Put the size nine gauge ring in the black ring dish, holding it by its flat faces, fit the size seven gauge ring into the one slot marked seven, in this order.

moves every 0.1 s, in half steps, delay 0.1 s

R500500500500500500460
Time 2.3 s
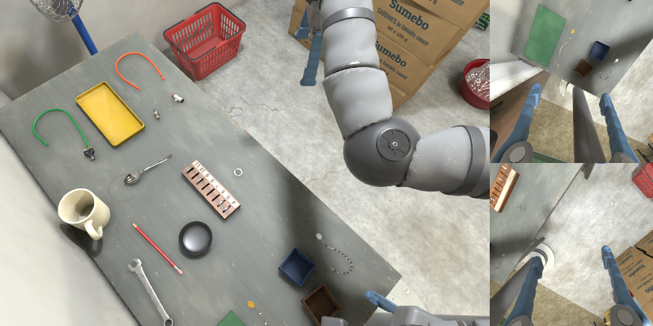C565 R537633383500600500497500600124e549591304 L549633243500600500546500589124e578520181

R488504488500494500460
R468510472500486500460
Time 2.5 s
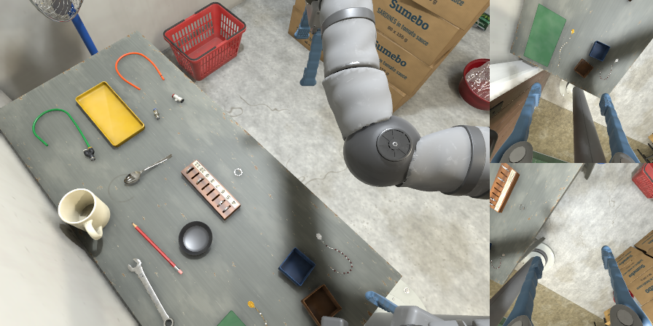C565 R537633383500600500497500600124e549591304 L549633243500600500546500589124e578520181

R443520447500478500500
R419528427500474500460
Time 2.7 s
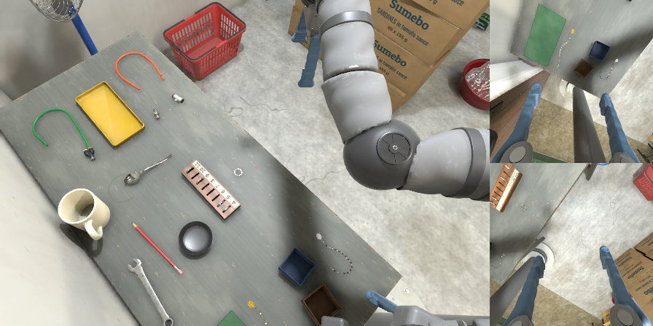C565 R536633382500600500494500600117e549592303 L549633243500600500546500589124e578520181

R405534413500472500460
R397538405500472500460
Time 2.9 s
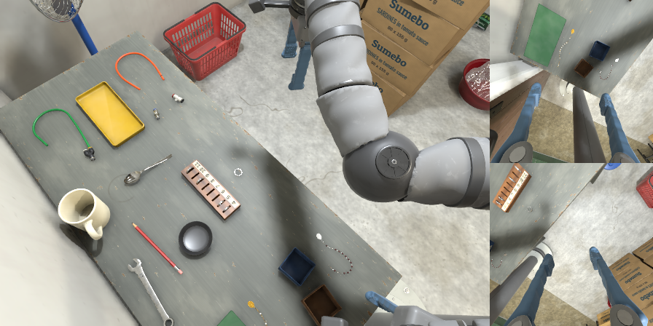C565 R528636376500600500486500599071e549593299 L549633243500600500546500589124e578520181

R395542401500472500460
R395544401500472500475
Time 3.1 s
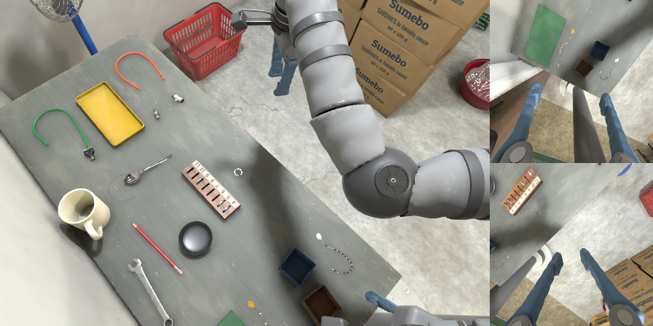C565 R523638370500600500480500598038e549596295 L549633243500600500546500589124e578520181

R395546401500472500500
R395550403500472502500
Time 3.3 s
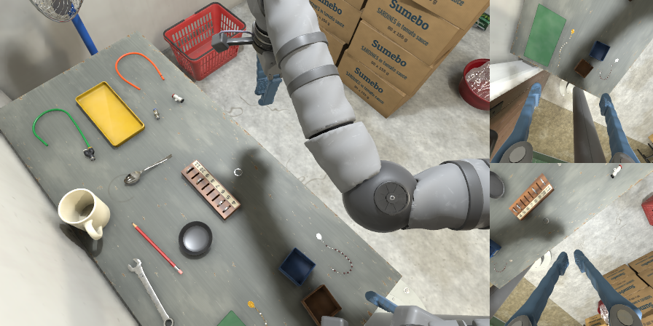C565 R514641363501600500473500596013e550599291 L549633243500600500546500589124e578520181

R397554403498472502500
R397558405498470502500
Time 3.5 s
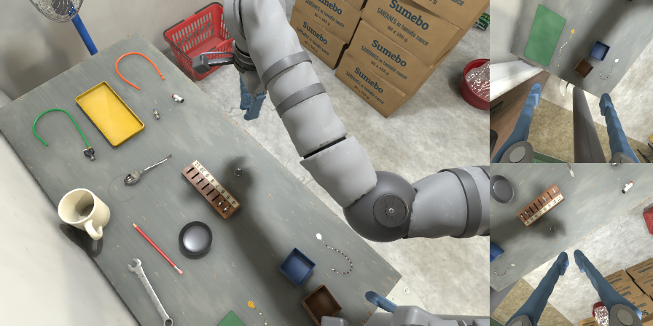C565 R504646353501600501464500593013e550602288 L549633243500600500546500589124e578520181

R399562405498470502500
R401566407500470502500
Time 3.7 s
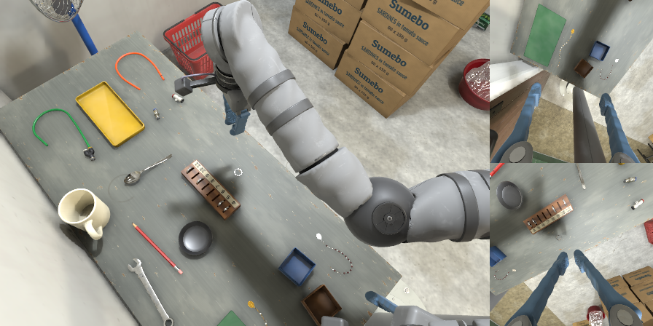C565 R496650346501600500457500590013e551604287 L549633243500600500546500589124e578520181

R409572415500472502500
R417576423500472502500
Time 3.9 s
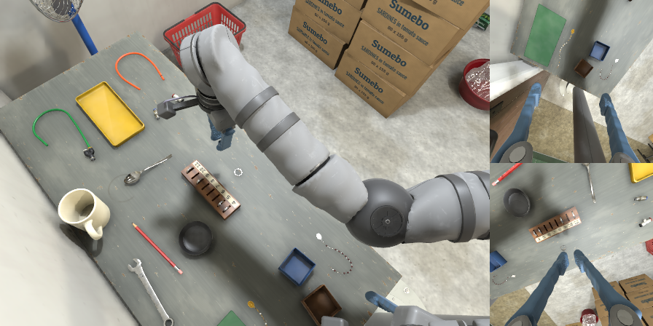C565 R489655339501600500450500586013e552606287 L549633243500600500546500589124e578520181

R431576437498472504500
R447574451498472504500
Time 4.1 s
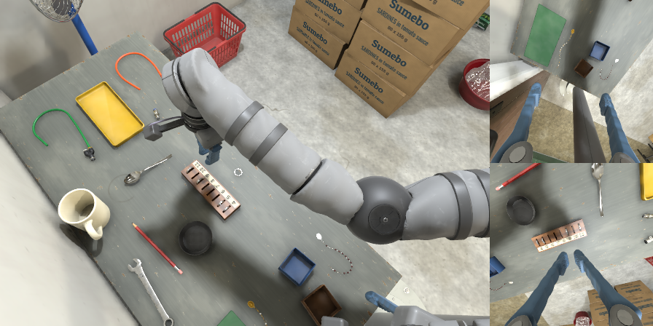C565 R483661333502600501444500583013e552607288 L549633243500600500546500589124e578520181

R462566468498474504500
R476556482500478504500
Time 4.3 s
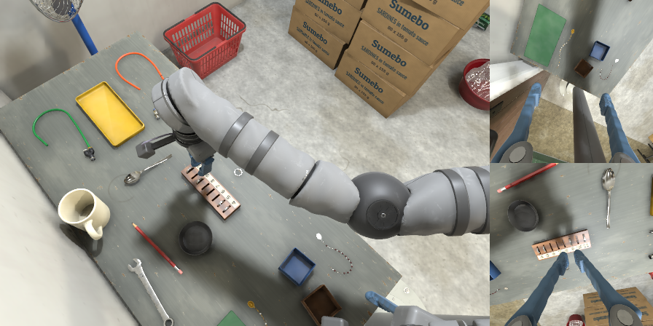C565 R479666329501600500437501578013e552608290 L549633243500600500546500589124e578520181

R486540492500484502500
R492524496500490502500
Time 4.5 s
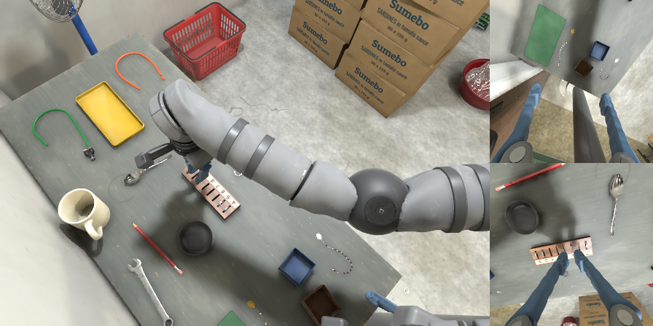C565 R477671327501600500433500574013e552609292 L549633243500600500546500589124e578520181

hold
hold
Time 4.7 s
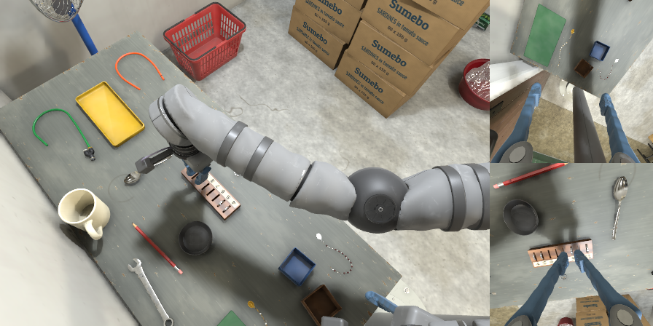C565 R476672327501600500431500573013e552609293 L549633243500600500546500589124e578520181

hold
hold
hold
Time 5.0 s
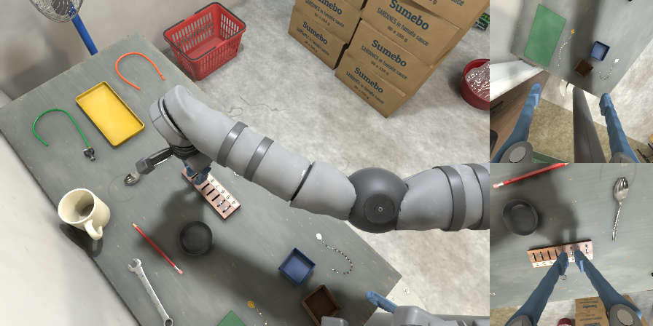C565 R476673327500600500431500572013e552609293 L549633243500600500546500589124e578520181

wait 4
R504520502
R504538504
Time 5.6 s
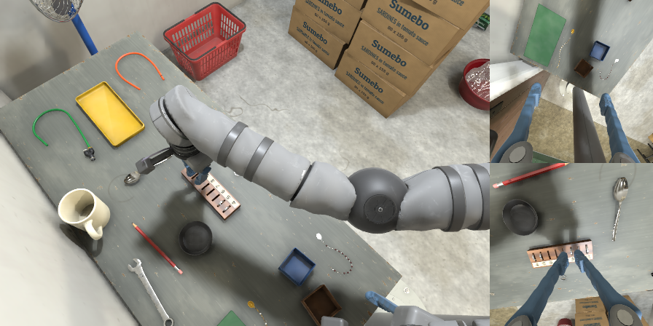C565 R476673327500600500431500572013e552609293 L549633243500600500546500589124e578520181

R506548504
R502546502
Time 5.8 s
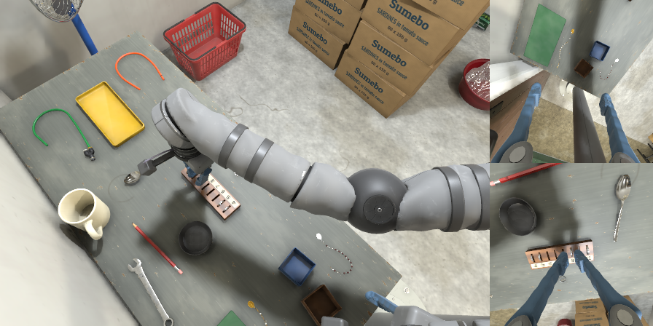C565 R477675327500600500431500572013e552610293 L549633243500600500546500589124e578520181

R502534500
R500526500
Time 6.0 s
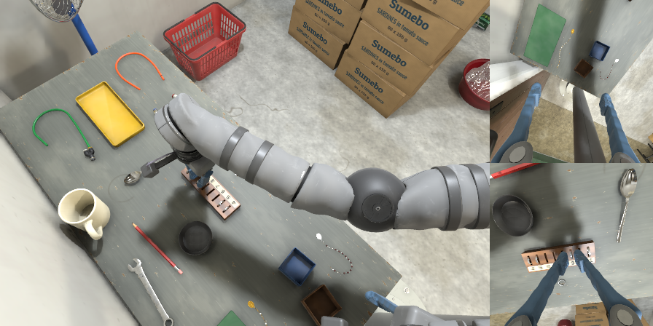C565 R477679328500600500431500572013e553612294 L549633243500600500546500589124e578520181

hold
R500508500
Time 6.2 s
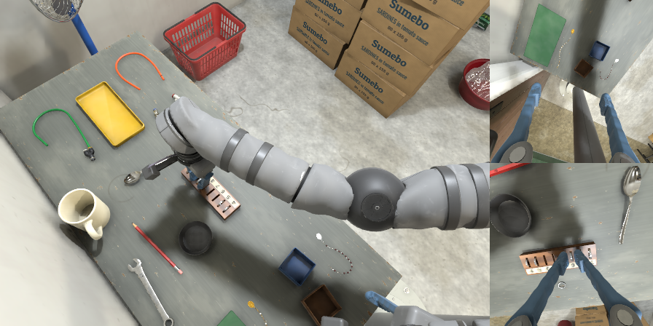C565 R477681328500600500431500572013e553612294 L549633243500600500546500589124e578520181

hold
R500502500500498500487
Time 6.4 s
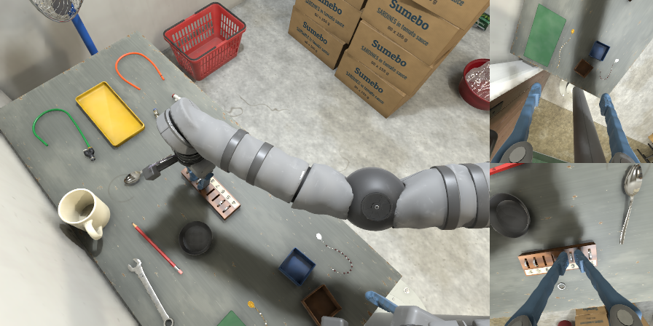C565 R477682328500600500431500572013e553613294 L549633243500600500546500589124e578520181

hold
hold
R500500500
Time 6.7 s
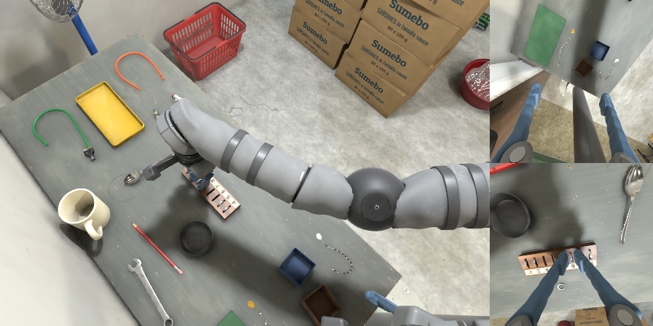C565 R477682328500600500430500572013e553613294 L549633243500600500546500589124e578520181

hold
hold
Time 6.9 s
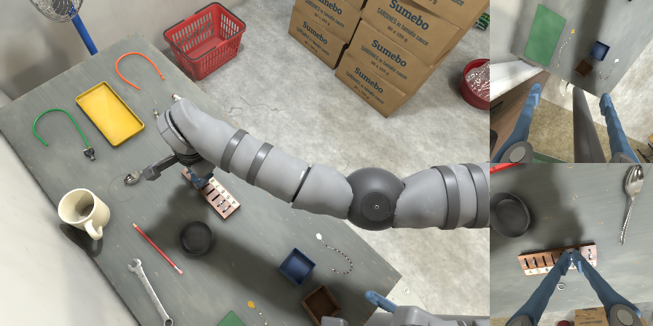C565 R477682328500600500430500572003e553613294 L549633243500600500546500589124e578520181

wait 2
R500494500
R500488500
R500478500
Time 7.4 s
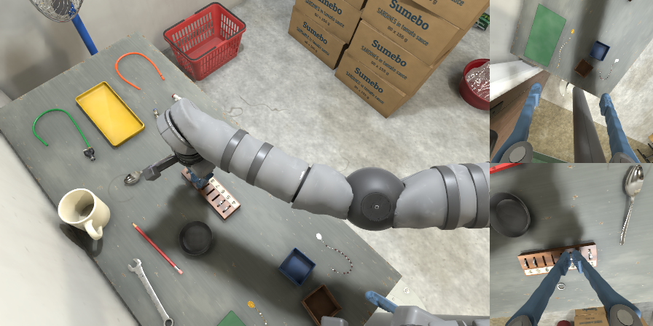C565 R477682328500600500430500572003e553613294 L549633243500600500546500589124e578520181

R500468496498502500500
R500458482490506500500
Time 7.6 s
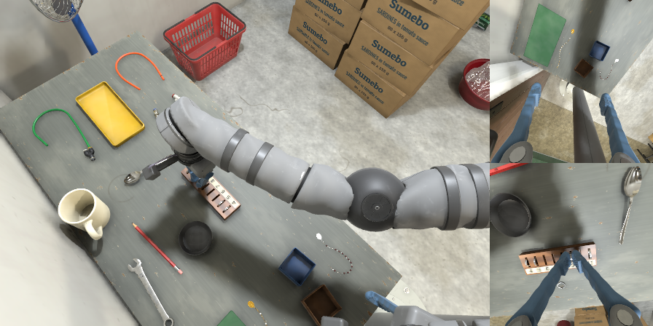C565 R477681328500600500430500571003e553612294 L549633243500600500546500589124e578520181

R500452462480512498500
R501454430472516498500
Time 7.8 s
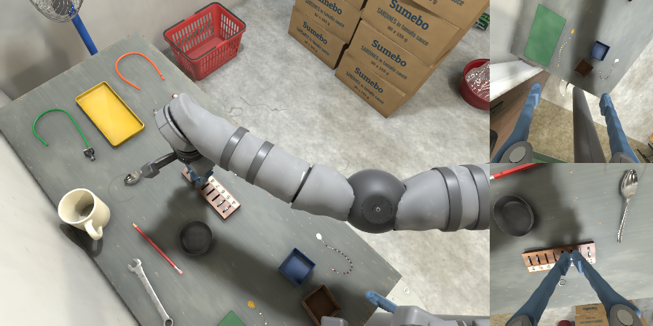C565 R477678327500600499431501572003e553612293 L549633243500600500546500589124e578520181

R501460398468518498500
R502472372466520498500
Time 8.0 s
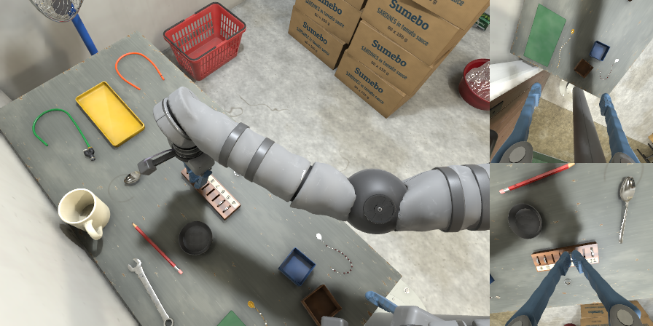C565 R477674323500600492434506575003e552610292 L549633243500600500546500589124e578520181

R502484358464520498500
R502504364464520496500
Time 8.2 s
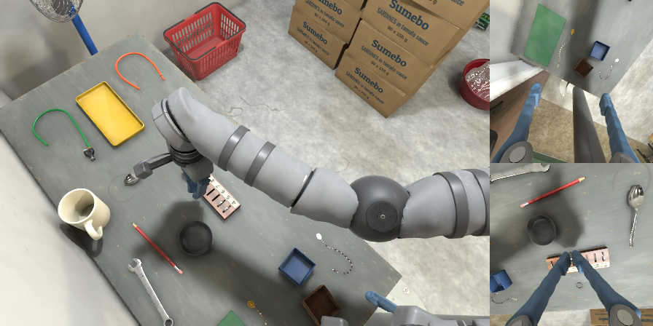C565 R477672314500599484437512577003e552609288 L549633243500600500546500589124e578520181

R502522382464518496500
R501536414468516496500
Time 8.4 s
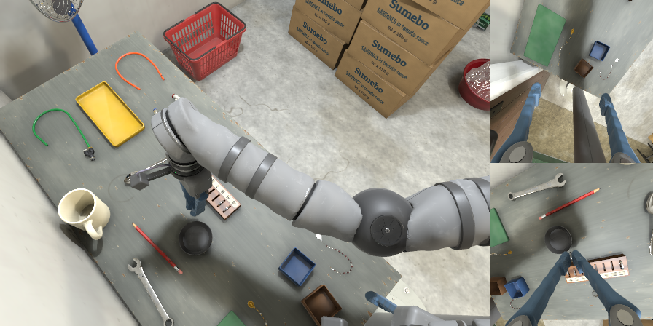C565 R477671303499597475442520579003e553609283 L549633243500600500546500589124e578520181

R501540442474514498500
R500532470482510500500
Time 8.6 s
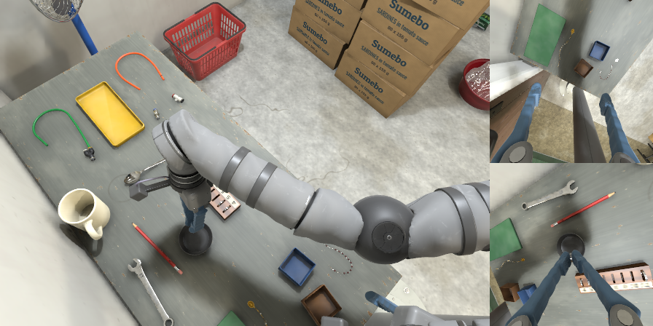C565 R477673295499594466446528579003e553610282 L549633243500600500546500589124e578520181

R500520486
hold
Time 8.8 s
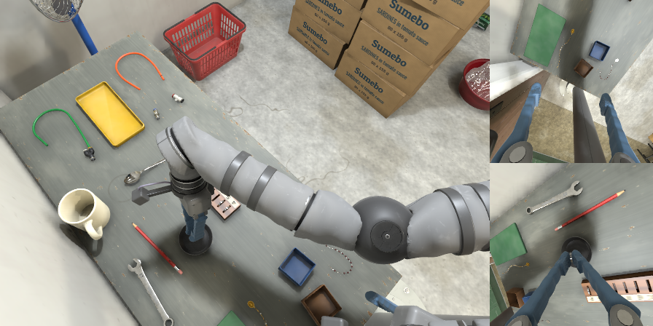C565 R477676292499592461448533579003e554612282 L549633243500600500546500589124e578520181

hold
hold
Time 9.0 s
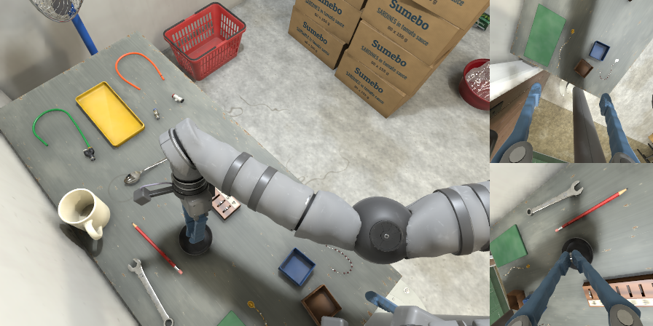C565 R477677291498591459449534579003e554612282 L549633243500600500546500589124e578520181

hold
R498512500
R498522500
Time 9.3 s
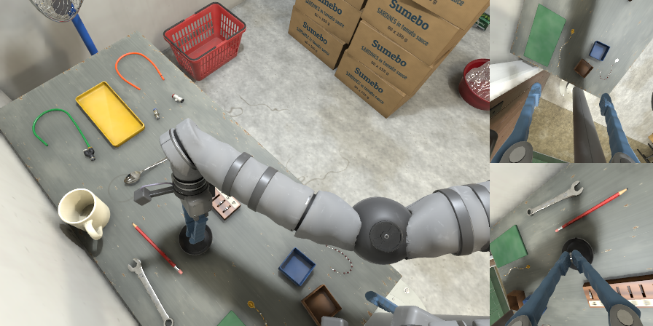C565 R477678291498591459449534579003e554613282 L549633243500600500546500589124e578520181

R498530500
R500530500
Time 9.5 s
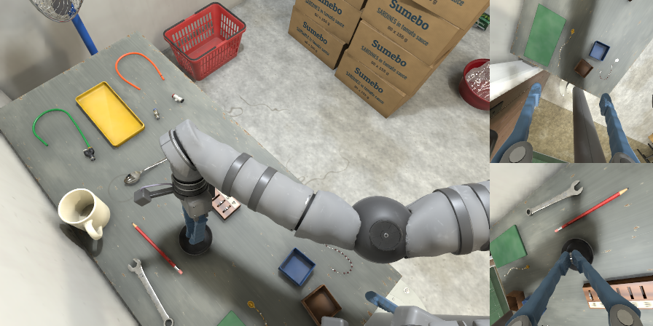C565 R477679291498591459449534579003e554613283 L549633243500600500546500589124e578520181

R500522498
R500516500500500500511
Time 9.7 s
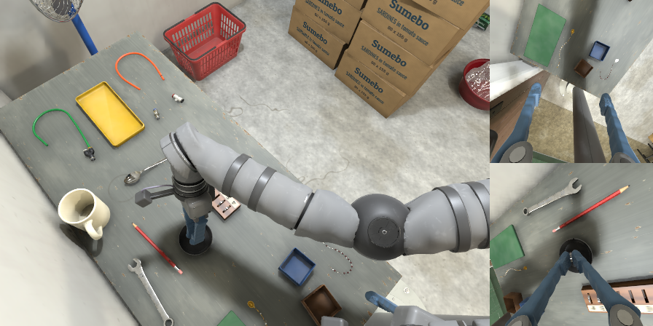C565 R477681291498591459449534579003e554613284 L549633243500600500546500589124e578520181

hold
hold
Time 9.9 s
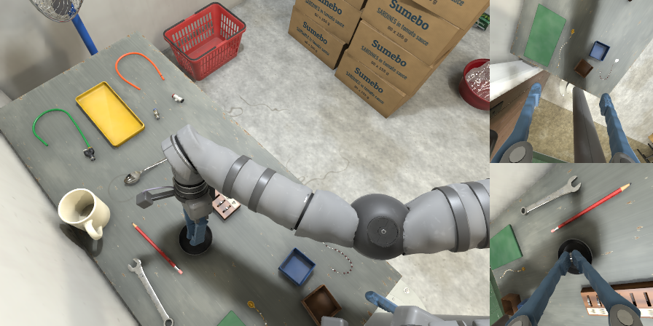C565 R477683291498591459449534579003e554614284 L549633243500600500546500589124e578520181

hold
hold
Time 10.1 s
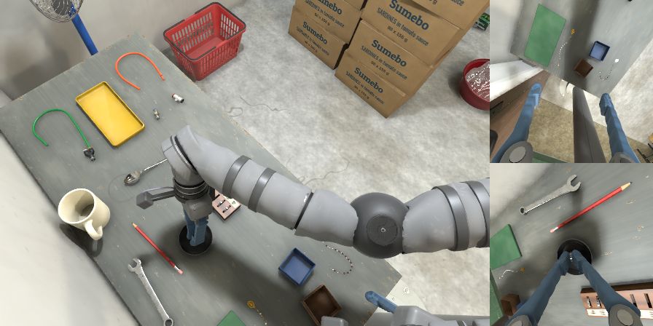C565 R477683291498591459449535579004e554614284 L549633243500600500546500589124e578520181

hold
hold
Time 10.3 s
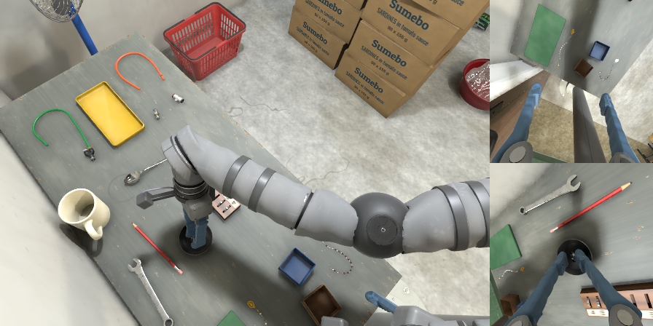C565 R477683291498591459449534579017e554614284 L549633243500600500546500589124e578520181

hold
R500486500
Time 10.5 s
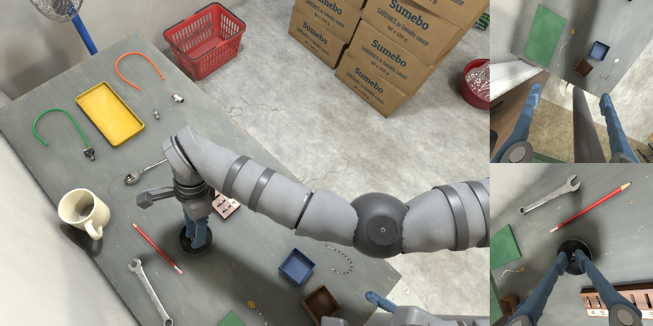C565 R477683291498591459449534579017e554614284 L549633243500600500546500589124e578520181

R502472502502500500500
R506456512508496500500
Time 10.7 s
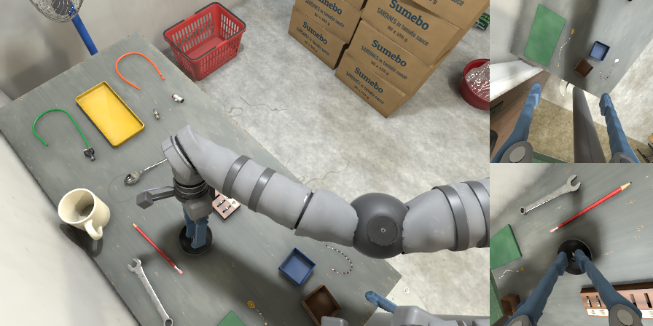C565 R477682291498591459449534579017e554614284 L549633243500600500546500589124e578520181

R516448528514492500500
R531448556520488500500
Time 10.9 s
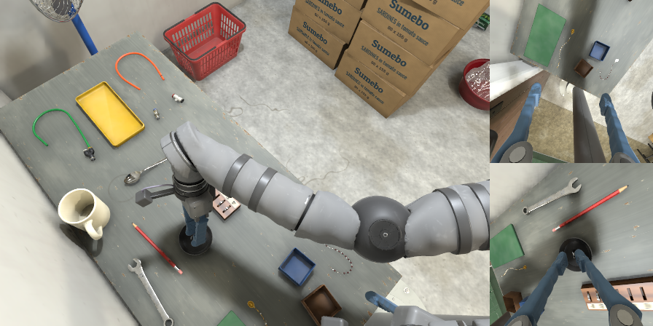C565 R478679292498592461448533579017e554613283 L549633243500600500546500589124e578520181

R547454585522488500500
R559468605524486500500
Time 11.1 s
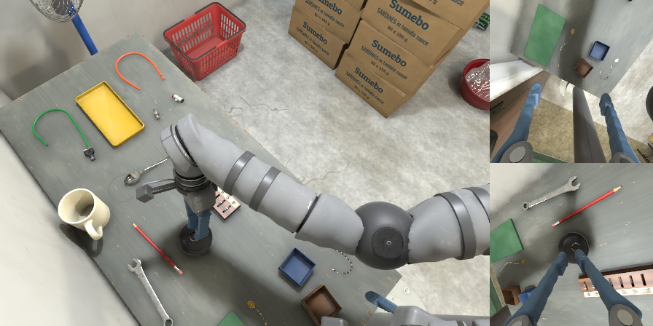C565 R480675296499594466446528579017e554613280 L549633243500600500546500589124e578520181

R564482615524486500500
R568494621524486500500
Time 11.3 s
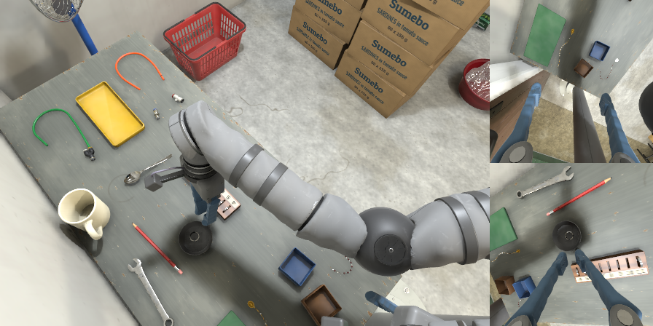C565 R484672304499596472443523579017e555613278 L549633243500600500546500589124e578520181

R568504621524486500500
R564514615524486500500
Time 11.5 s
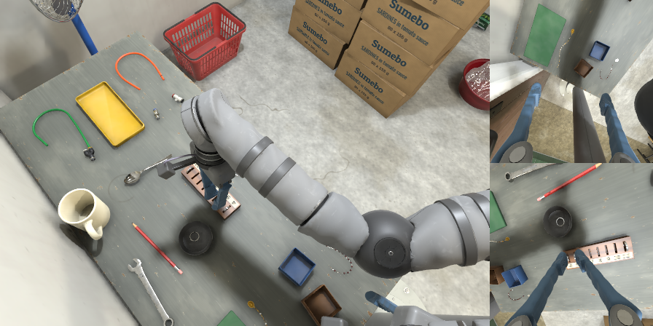C565 R489672314499597477440518578017e555615278 L549633243500600500546500589124e578520181

R559522605524486500500
R551530591526486498500
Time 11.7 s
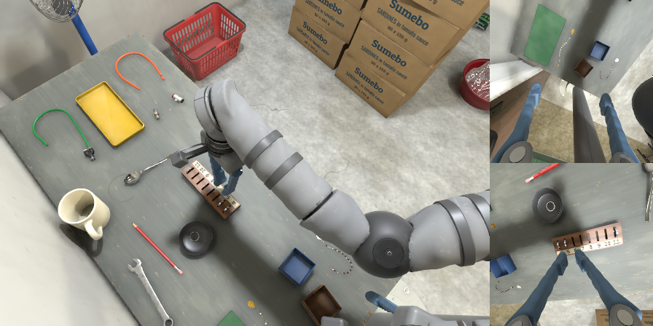C565 R493672320499598482438514577017e556617278 L549633243500600500546500589124e578520181

R541532575524486500500
R529534554522488500500
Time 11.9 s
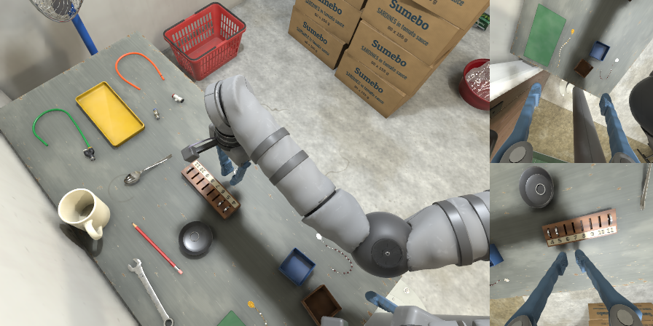C565 R497674328500599488435509576017e557619278 L549633243500600500546500589124e578520181

R520532536518490500500
R510524518514494500500
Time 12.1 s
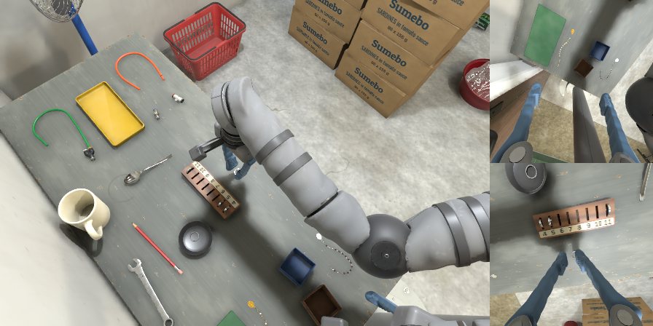C565 R500678334500600495432503573017e558622278 L549633243500600500546500589124e578520181

R504514508
hold
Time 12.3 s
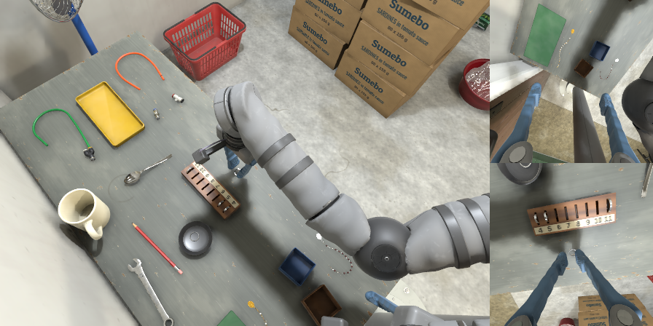C565 R501680335500600499431501572017e560624278 L549633243500600500546500589124e578520181

hold
hold
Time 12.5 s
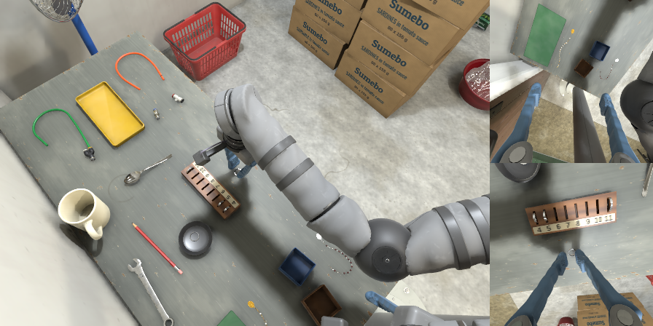C565 R501680335500600500431500572017e560625277 L549633243500600500546500589124e578520181

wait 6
Re504512510
Re512528520
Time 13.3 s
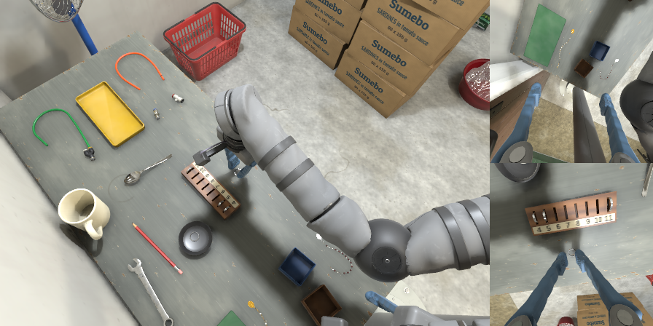C565 R501680335500600500431500572017e560625277 L549633243500600500546500589124e578520181

Re518542530
Re521546538
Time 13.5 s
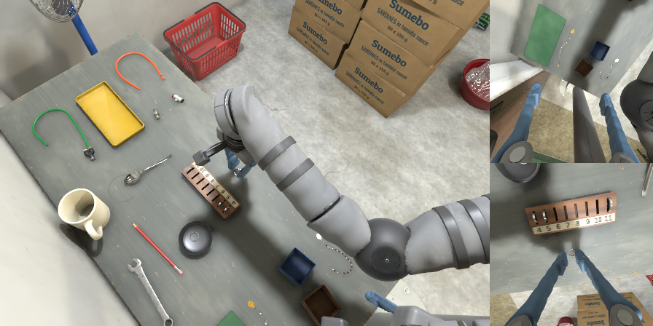C565 R501680335500600500431500572017e561627278 L549633243500600500546500589124e578520181

R502508502502500502500e526550532
R502520500506500508500e536558516
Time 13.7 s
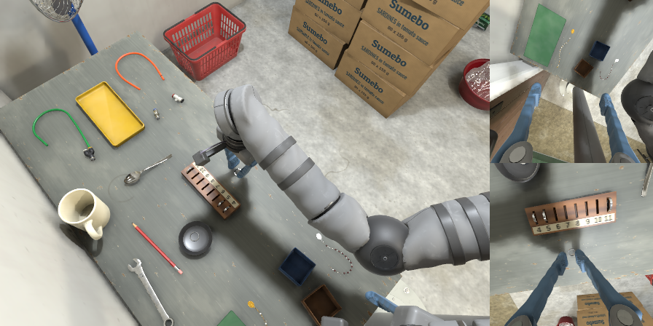C565 R501680335500600501431500572017e562630281 L549633243500600500546500589124e578520181

R504532500510500510500e542560505
R504534498508498510500e536550498
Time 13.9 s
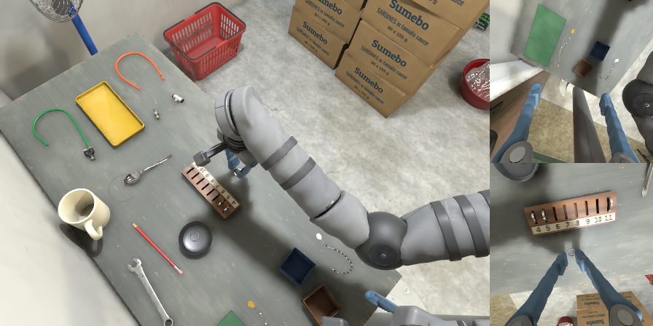C565 R501680335500600501431499572017e565634283 L549633243500600500546500589124e578520181

R502532498
R500526500
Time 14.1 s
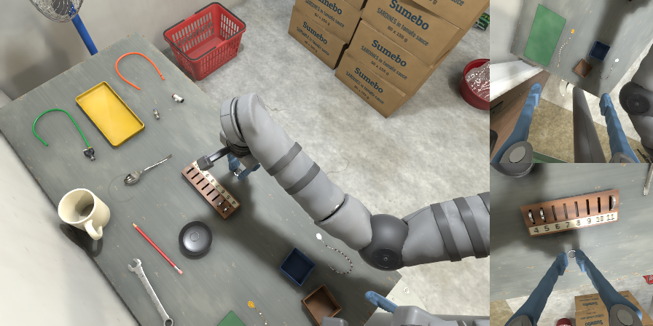C565 R502684335496600505431494572017e568639283 L549633243500600500546500589124e578520181

R500520500
R500512500
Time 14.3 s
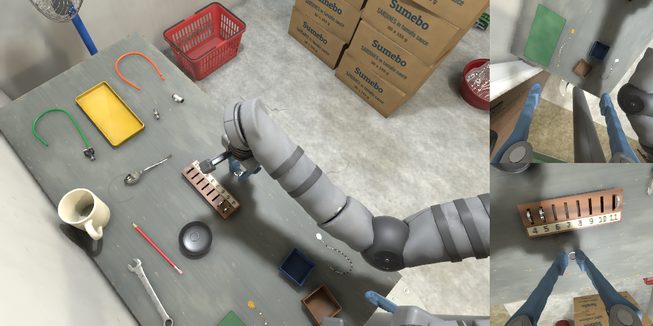C565 R502686335495600505430493571017e569640282 L549633243500600500546500589124e578520181

R500510500
R498510502
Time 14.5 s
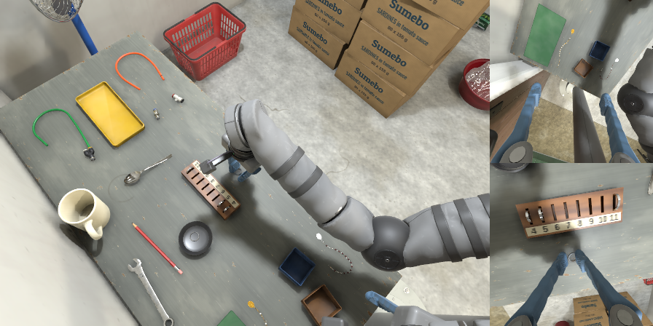C565 R501686336494600505430492571017e569641283 L549633243500600500546500589124e578520181

R496510504
R496510506
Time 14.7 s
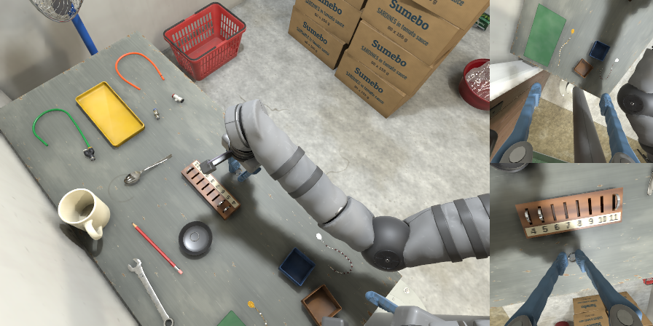C565 R501686336494600506430492571017e569641283 L549633243500600500546500589124e578520181

R496508506500502498492
hold
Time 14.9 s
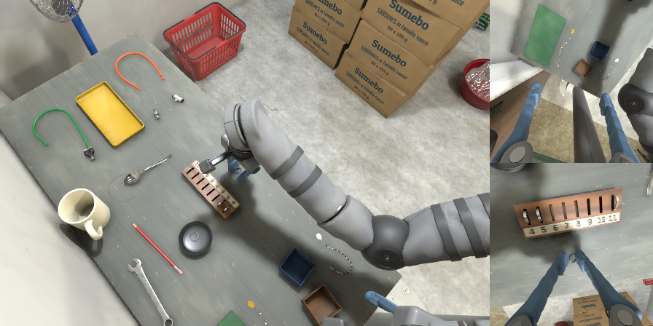C565 R501686336494600506430492571017e569641283 L549633243500600500546500589124e578520181

hold
R498506502500500500500
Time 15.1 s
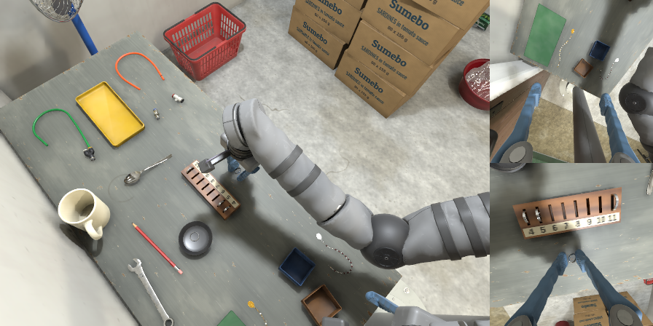C565 R501686336495600505430492571018e569640284 L549633243500600500546500589124e578520181

hold
R500504500
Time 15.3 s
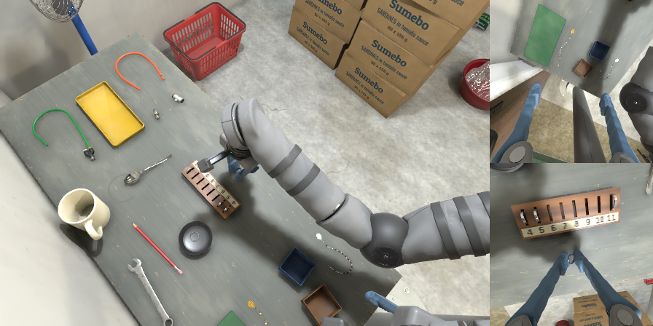C565 R500687337495600505431493572008e569640284 L549633243500600500546500589124e578520181

R500502500498500498500
R498496502492500492500
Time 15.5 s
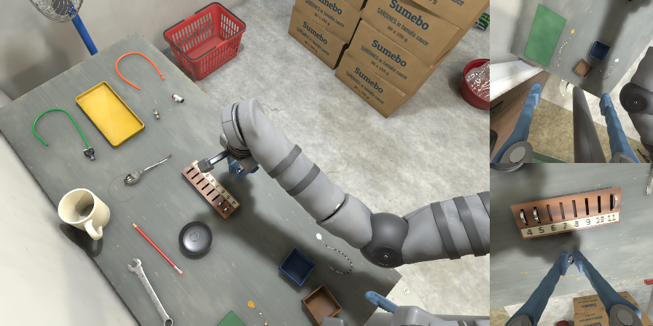C565 R500687337495600505431493572008e569640284 L549633243500600500546500589124e578520181

R496490504488500490500
R496484504490500490500
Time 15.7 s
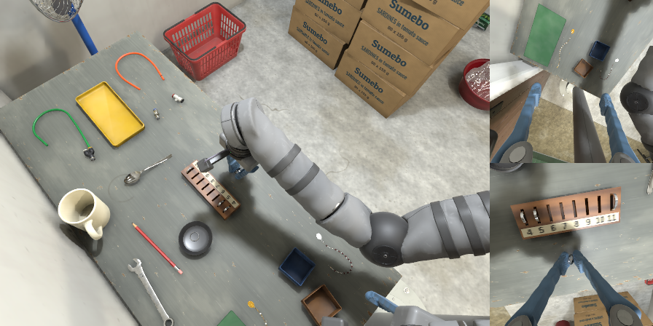C565 R500687337496600504431494572008e568640285 L549633243500600500546500589124e578520181

R496484504
hold
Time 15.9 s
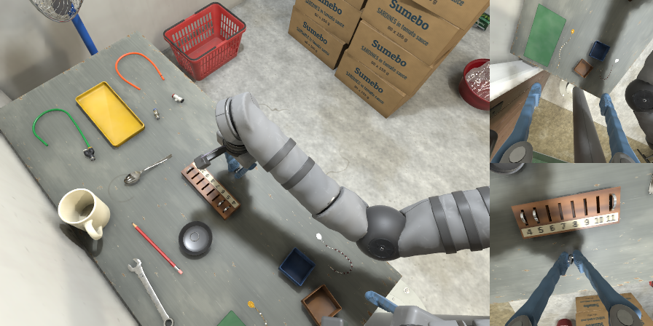C565 R500686337499600502430498572008e566637287 L549633243500600500546500589124e578520181

hold
hold
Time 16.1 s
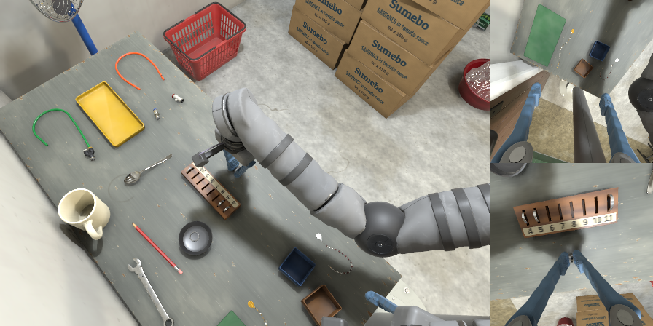C565 R500685337500600500430500572008e565636288 L549633243500600500546500589124e578520181

R500498500500500500492
hold
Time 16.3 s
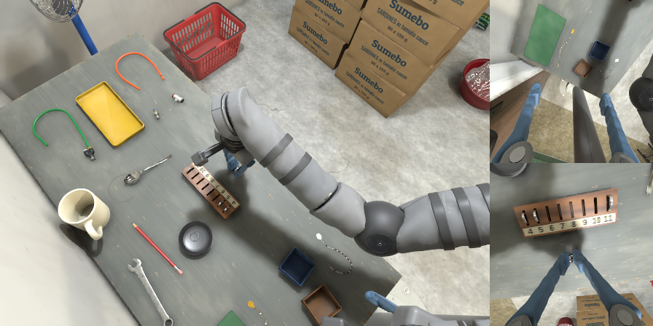C565 R500685337500600500430500572008e565636288 L549633243500600500546500589124e578520181

hold
R500500500
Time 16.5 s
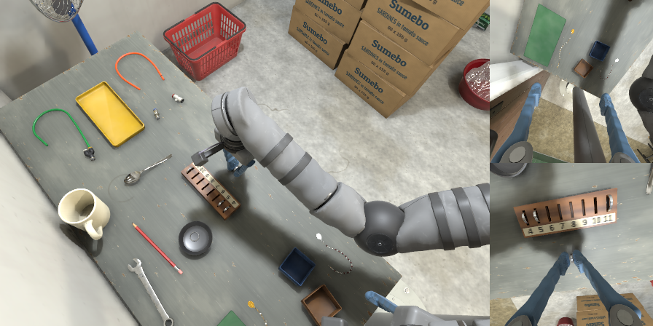C565 R500685337500600500430500572008e565636288 L549633243500600500546500589124e578520181

hold
hold
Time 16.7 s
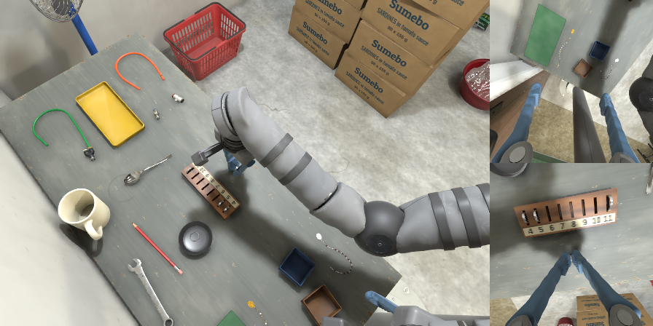C565 R500685337500600500430500572003e565636288 L549633243500600500546500589124e578520181

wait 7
R500488500
R500476500
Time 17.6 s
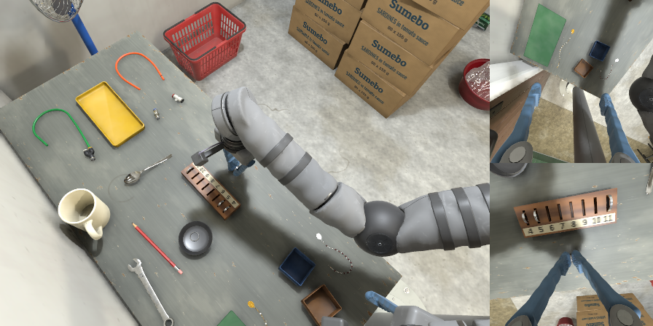C565 R500685337500600500430500572003e565636288 L549633243500600500546500589124e578520181

R496456496
R490442490498500498500
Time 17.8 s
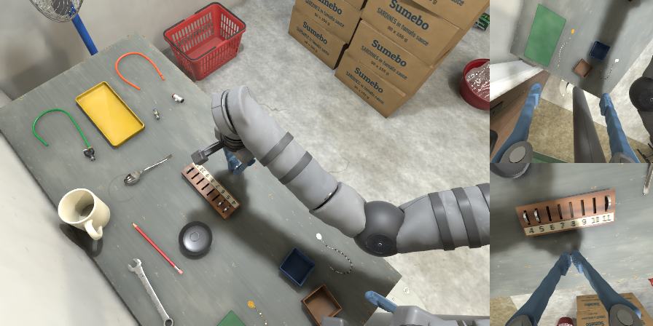C565 R500683337500600500430500572003e565635288 L549633243500600500546500589124e578520181

R474434472
R455434453496500498500
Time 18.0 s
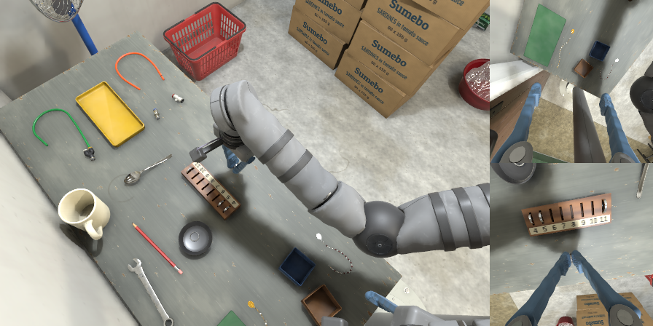C565 R499678337500600500430500572003e564634287 L549633243500600500546500589124e578520181

R439454435
R431476427498500498500
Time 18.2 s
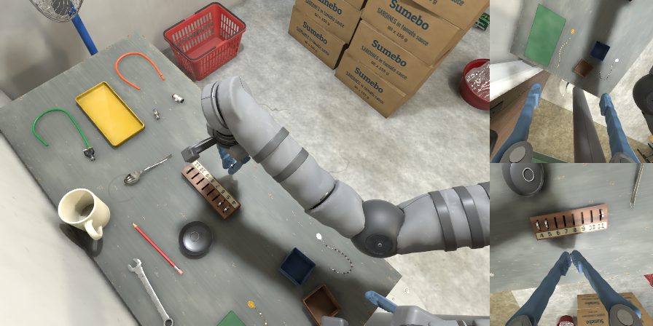C565 R496673333501600499430502572003e561630287 L549633243500600500546500589124e578520181

R437504431498500498500
R447524441496500498500
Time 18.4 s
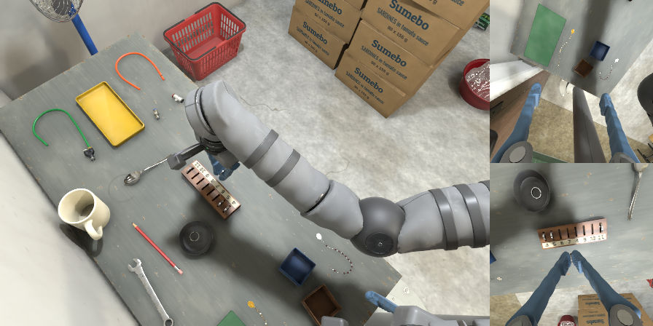C565 R492671329502600499430502572003e559626287 L549633243500600500546500589124e578520181

R463536460
R474538474
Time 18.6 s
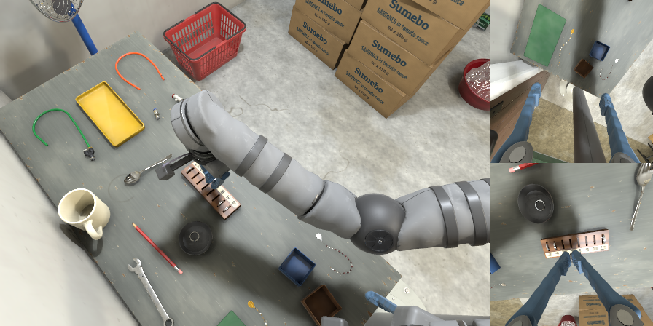C565 R486673323504600498430504572003e558623287 L549633243500600500546500589124e578520181

R486534486
R494528494
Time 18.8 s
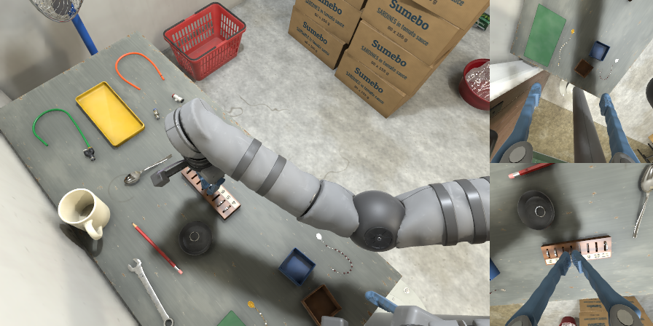C565 R485675321504600497430505572003e557622288 L549633243500600500546500589124e578520181

hold
hold
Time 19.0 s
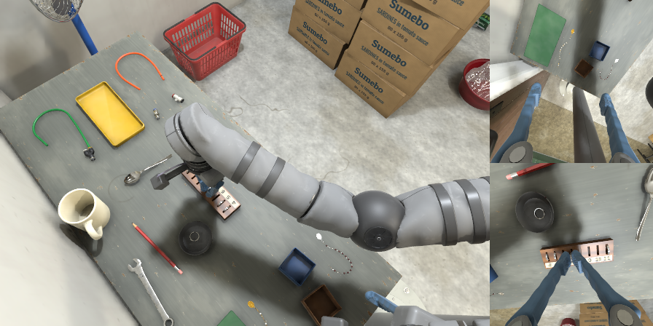C565 R484678320503600497430504572003e557623288 L549633243500600500546500589124e578520181

hold
hold
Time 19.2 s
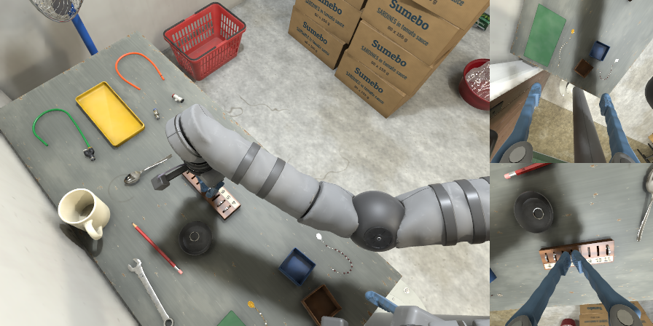C565 R484679320503600497430504572003e558623288 L549633243500600500546500589124e578520181

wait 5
R500504500
R500506500
R500508500
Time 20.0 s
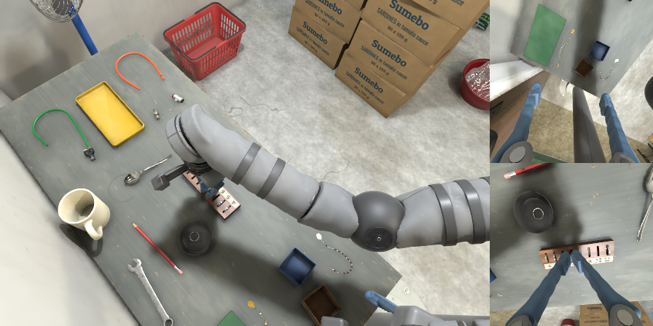C565 R484679320503600497430504572003e558623288 L549633243500600500546500589124e578520181

R500508500
R500508500
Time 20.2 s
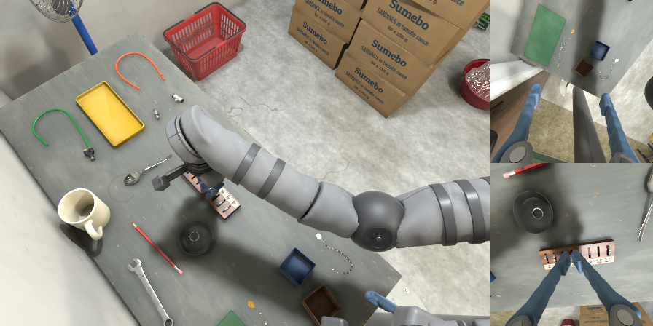C565 R484680320503600497430504572003e558623288 L549633243500600500546500589124e578520181

R500508500
R500508500
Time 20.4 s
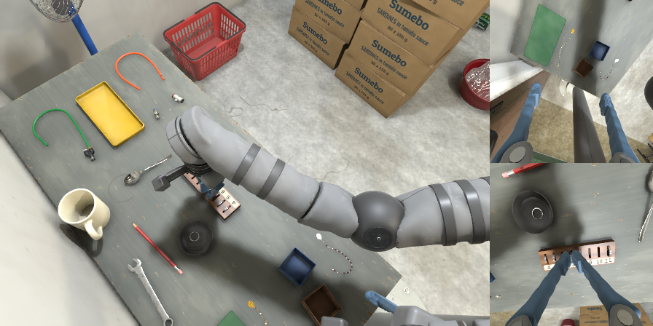C565 R484680320503600497430504572003e558623288 L549633243500600500546500589124e578520181

R500508500
R500508500
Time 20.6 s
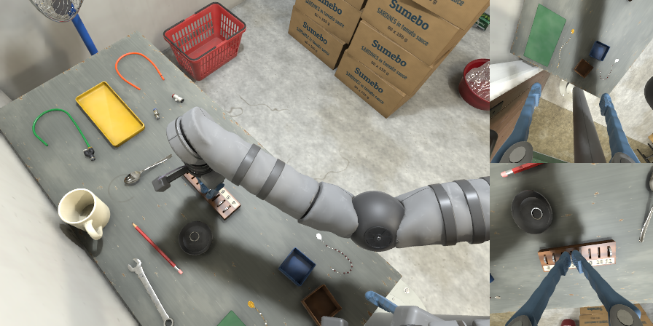C565 R484681320503600497430504572003e558624288 L549633243500600500546500589124e578520181

R500508500
R500506500
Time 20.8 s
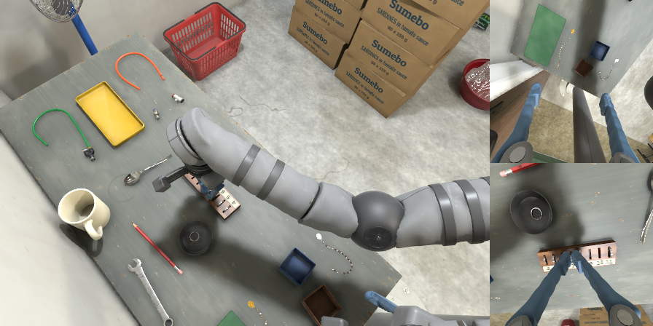C565 R484682320503600497430504572003e558624288 L549633243500600500546500589124e578520181

hold
hold
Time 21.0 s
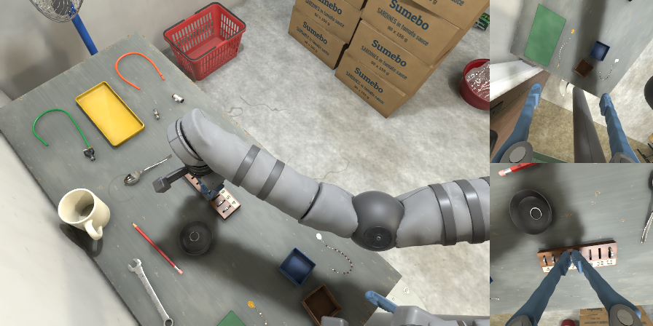C565 R484682320503600497430504572003e558624289 L549633243500600500546500589124e578520181

hold
R500500500500500500510
R500500500500500500507
hold
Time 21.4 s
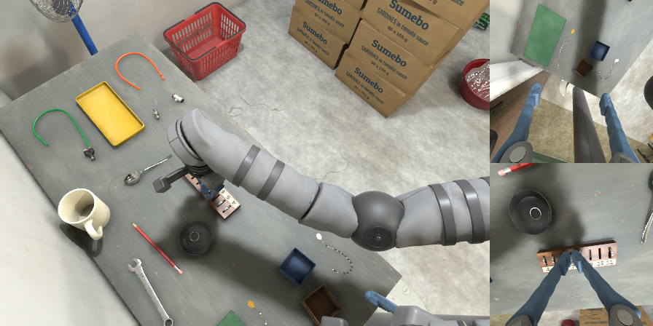C565 R484682320503600497430504572003e558624289 L549633243500600500546500589124e578520181

hold
R500498500
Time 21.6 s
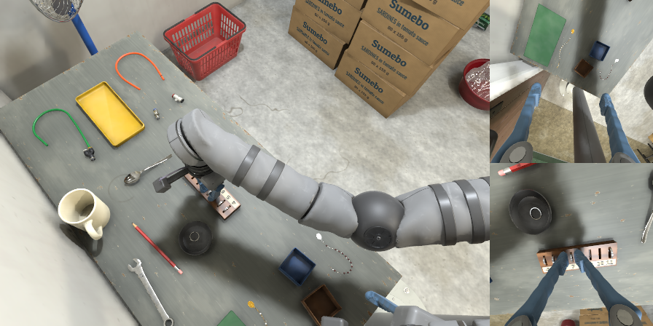C565 R484682320503600497430504572016e558624289 L549633243500600500546500589124e578520181

R500490500
R500474500
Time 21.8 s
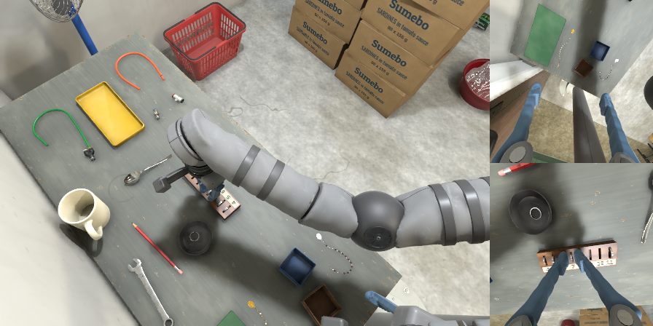C565 R484682320503600497430504572013e558624289 L549633243500600500546500589124e578520181

R500452500
R502430500500500498537
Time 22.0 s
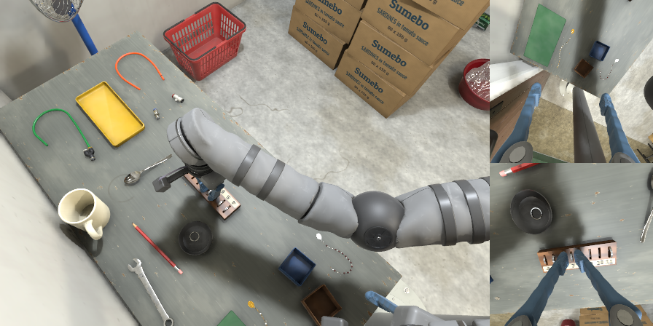C565 R484681320503600497430504572013e558624288 L549633243500600500546500589124e578520181

R514406496
R528390494
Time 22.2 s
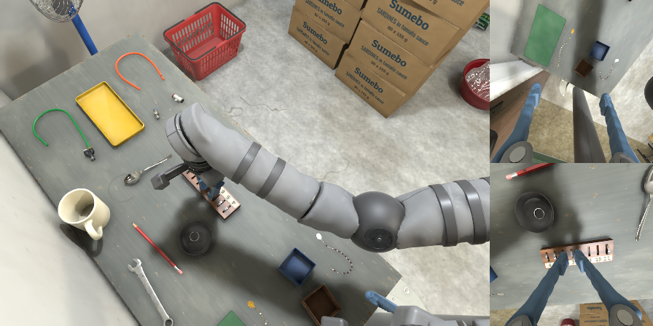C565 R484676320503600497430504572013e557622288 L549633243500600500546500589124e578520181

R542392491500500500500e495472442
R550404491e495464430
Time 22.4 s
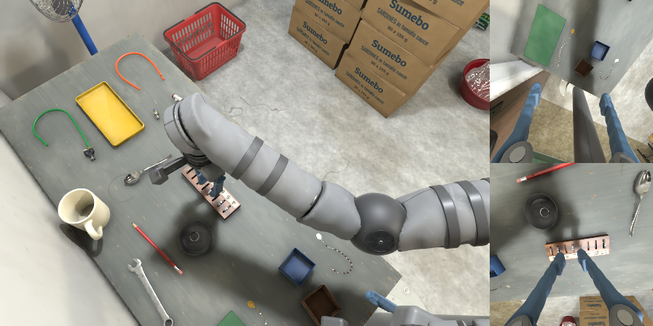C565 R485669320503600497430504572039e557621286 L549633243500600500546500589124e578520181

R542436491
R528466494
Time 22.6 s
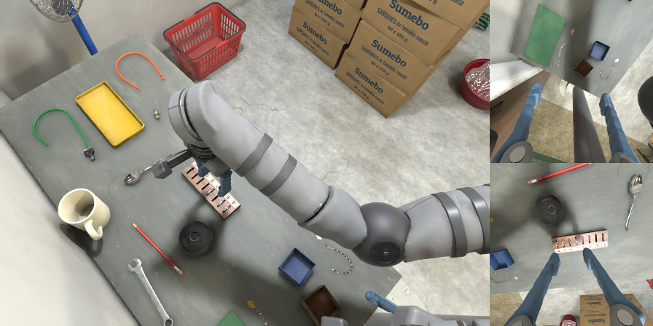C565 R488662320502600497430504572050e556619280 L549633243500600500546500589124e578520181

hold
hold
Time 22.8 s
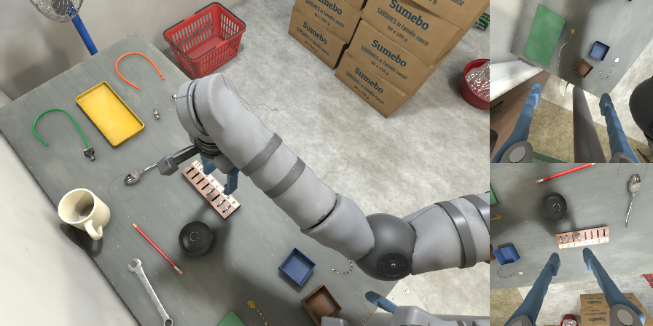C565 R492656319502600497430503572050e556617276 L549633243500600500545500589124e578520181

hold
hold
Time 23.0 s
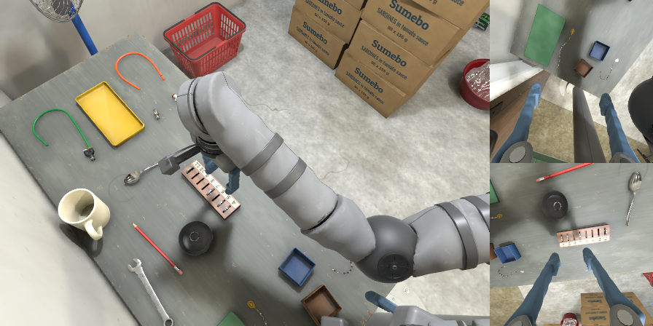C565 R492656319503600497431504572050e556616276 L549633243500600500546500589124e578520181

hold
hold
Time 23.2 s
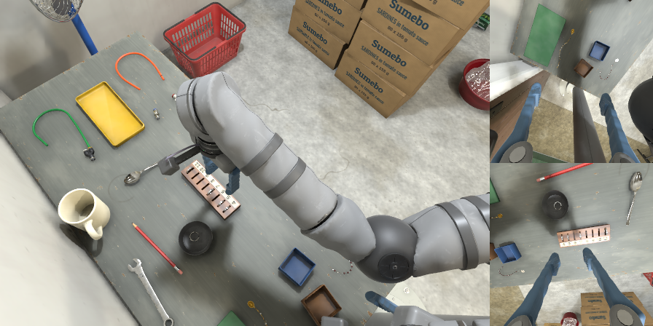C565 R492656319503600497430504572050e556616276 L549633243500600500546500589124e578520181

hold
hold
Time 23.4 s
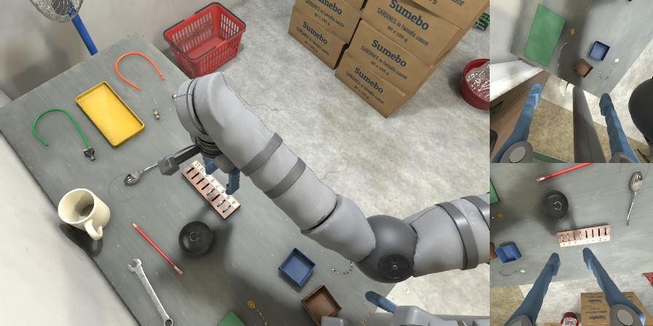C565 R492656319503600497430504572050e556616276 L549633243500600500546500589124e578520181

hold
hold
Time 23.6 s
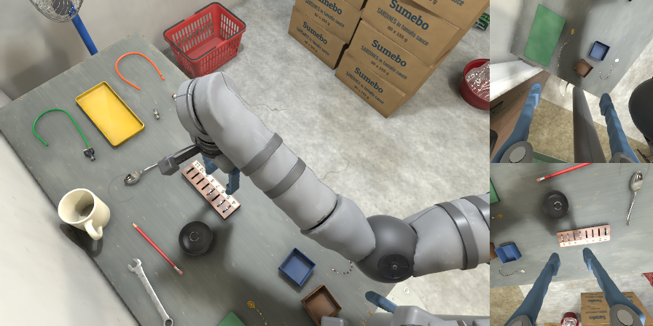C565 R492656319503600497430504572050e556616276 L549633243500600500546500589124e578520181

hold
hold
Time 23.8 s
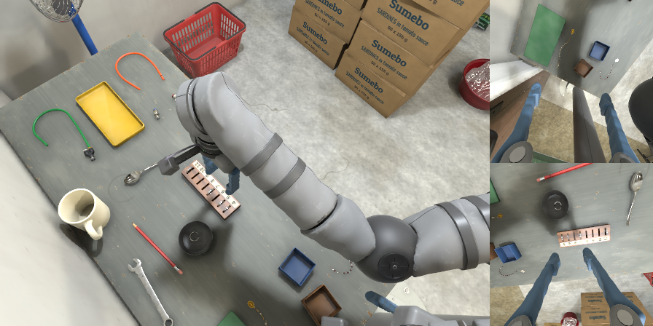C565 R492656319503600497430504572050e556616276 L549633243500600500546500589124e578520181

done
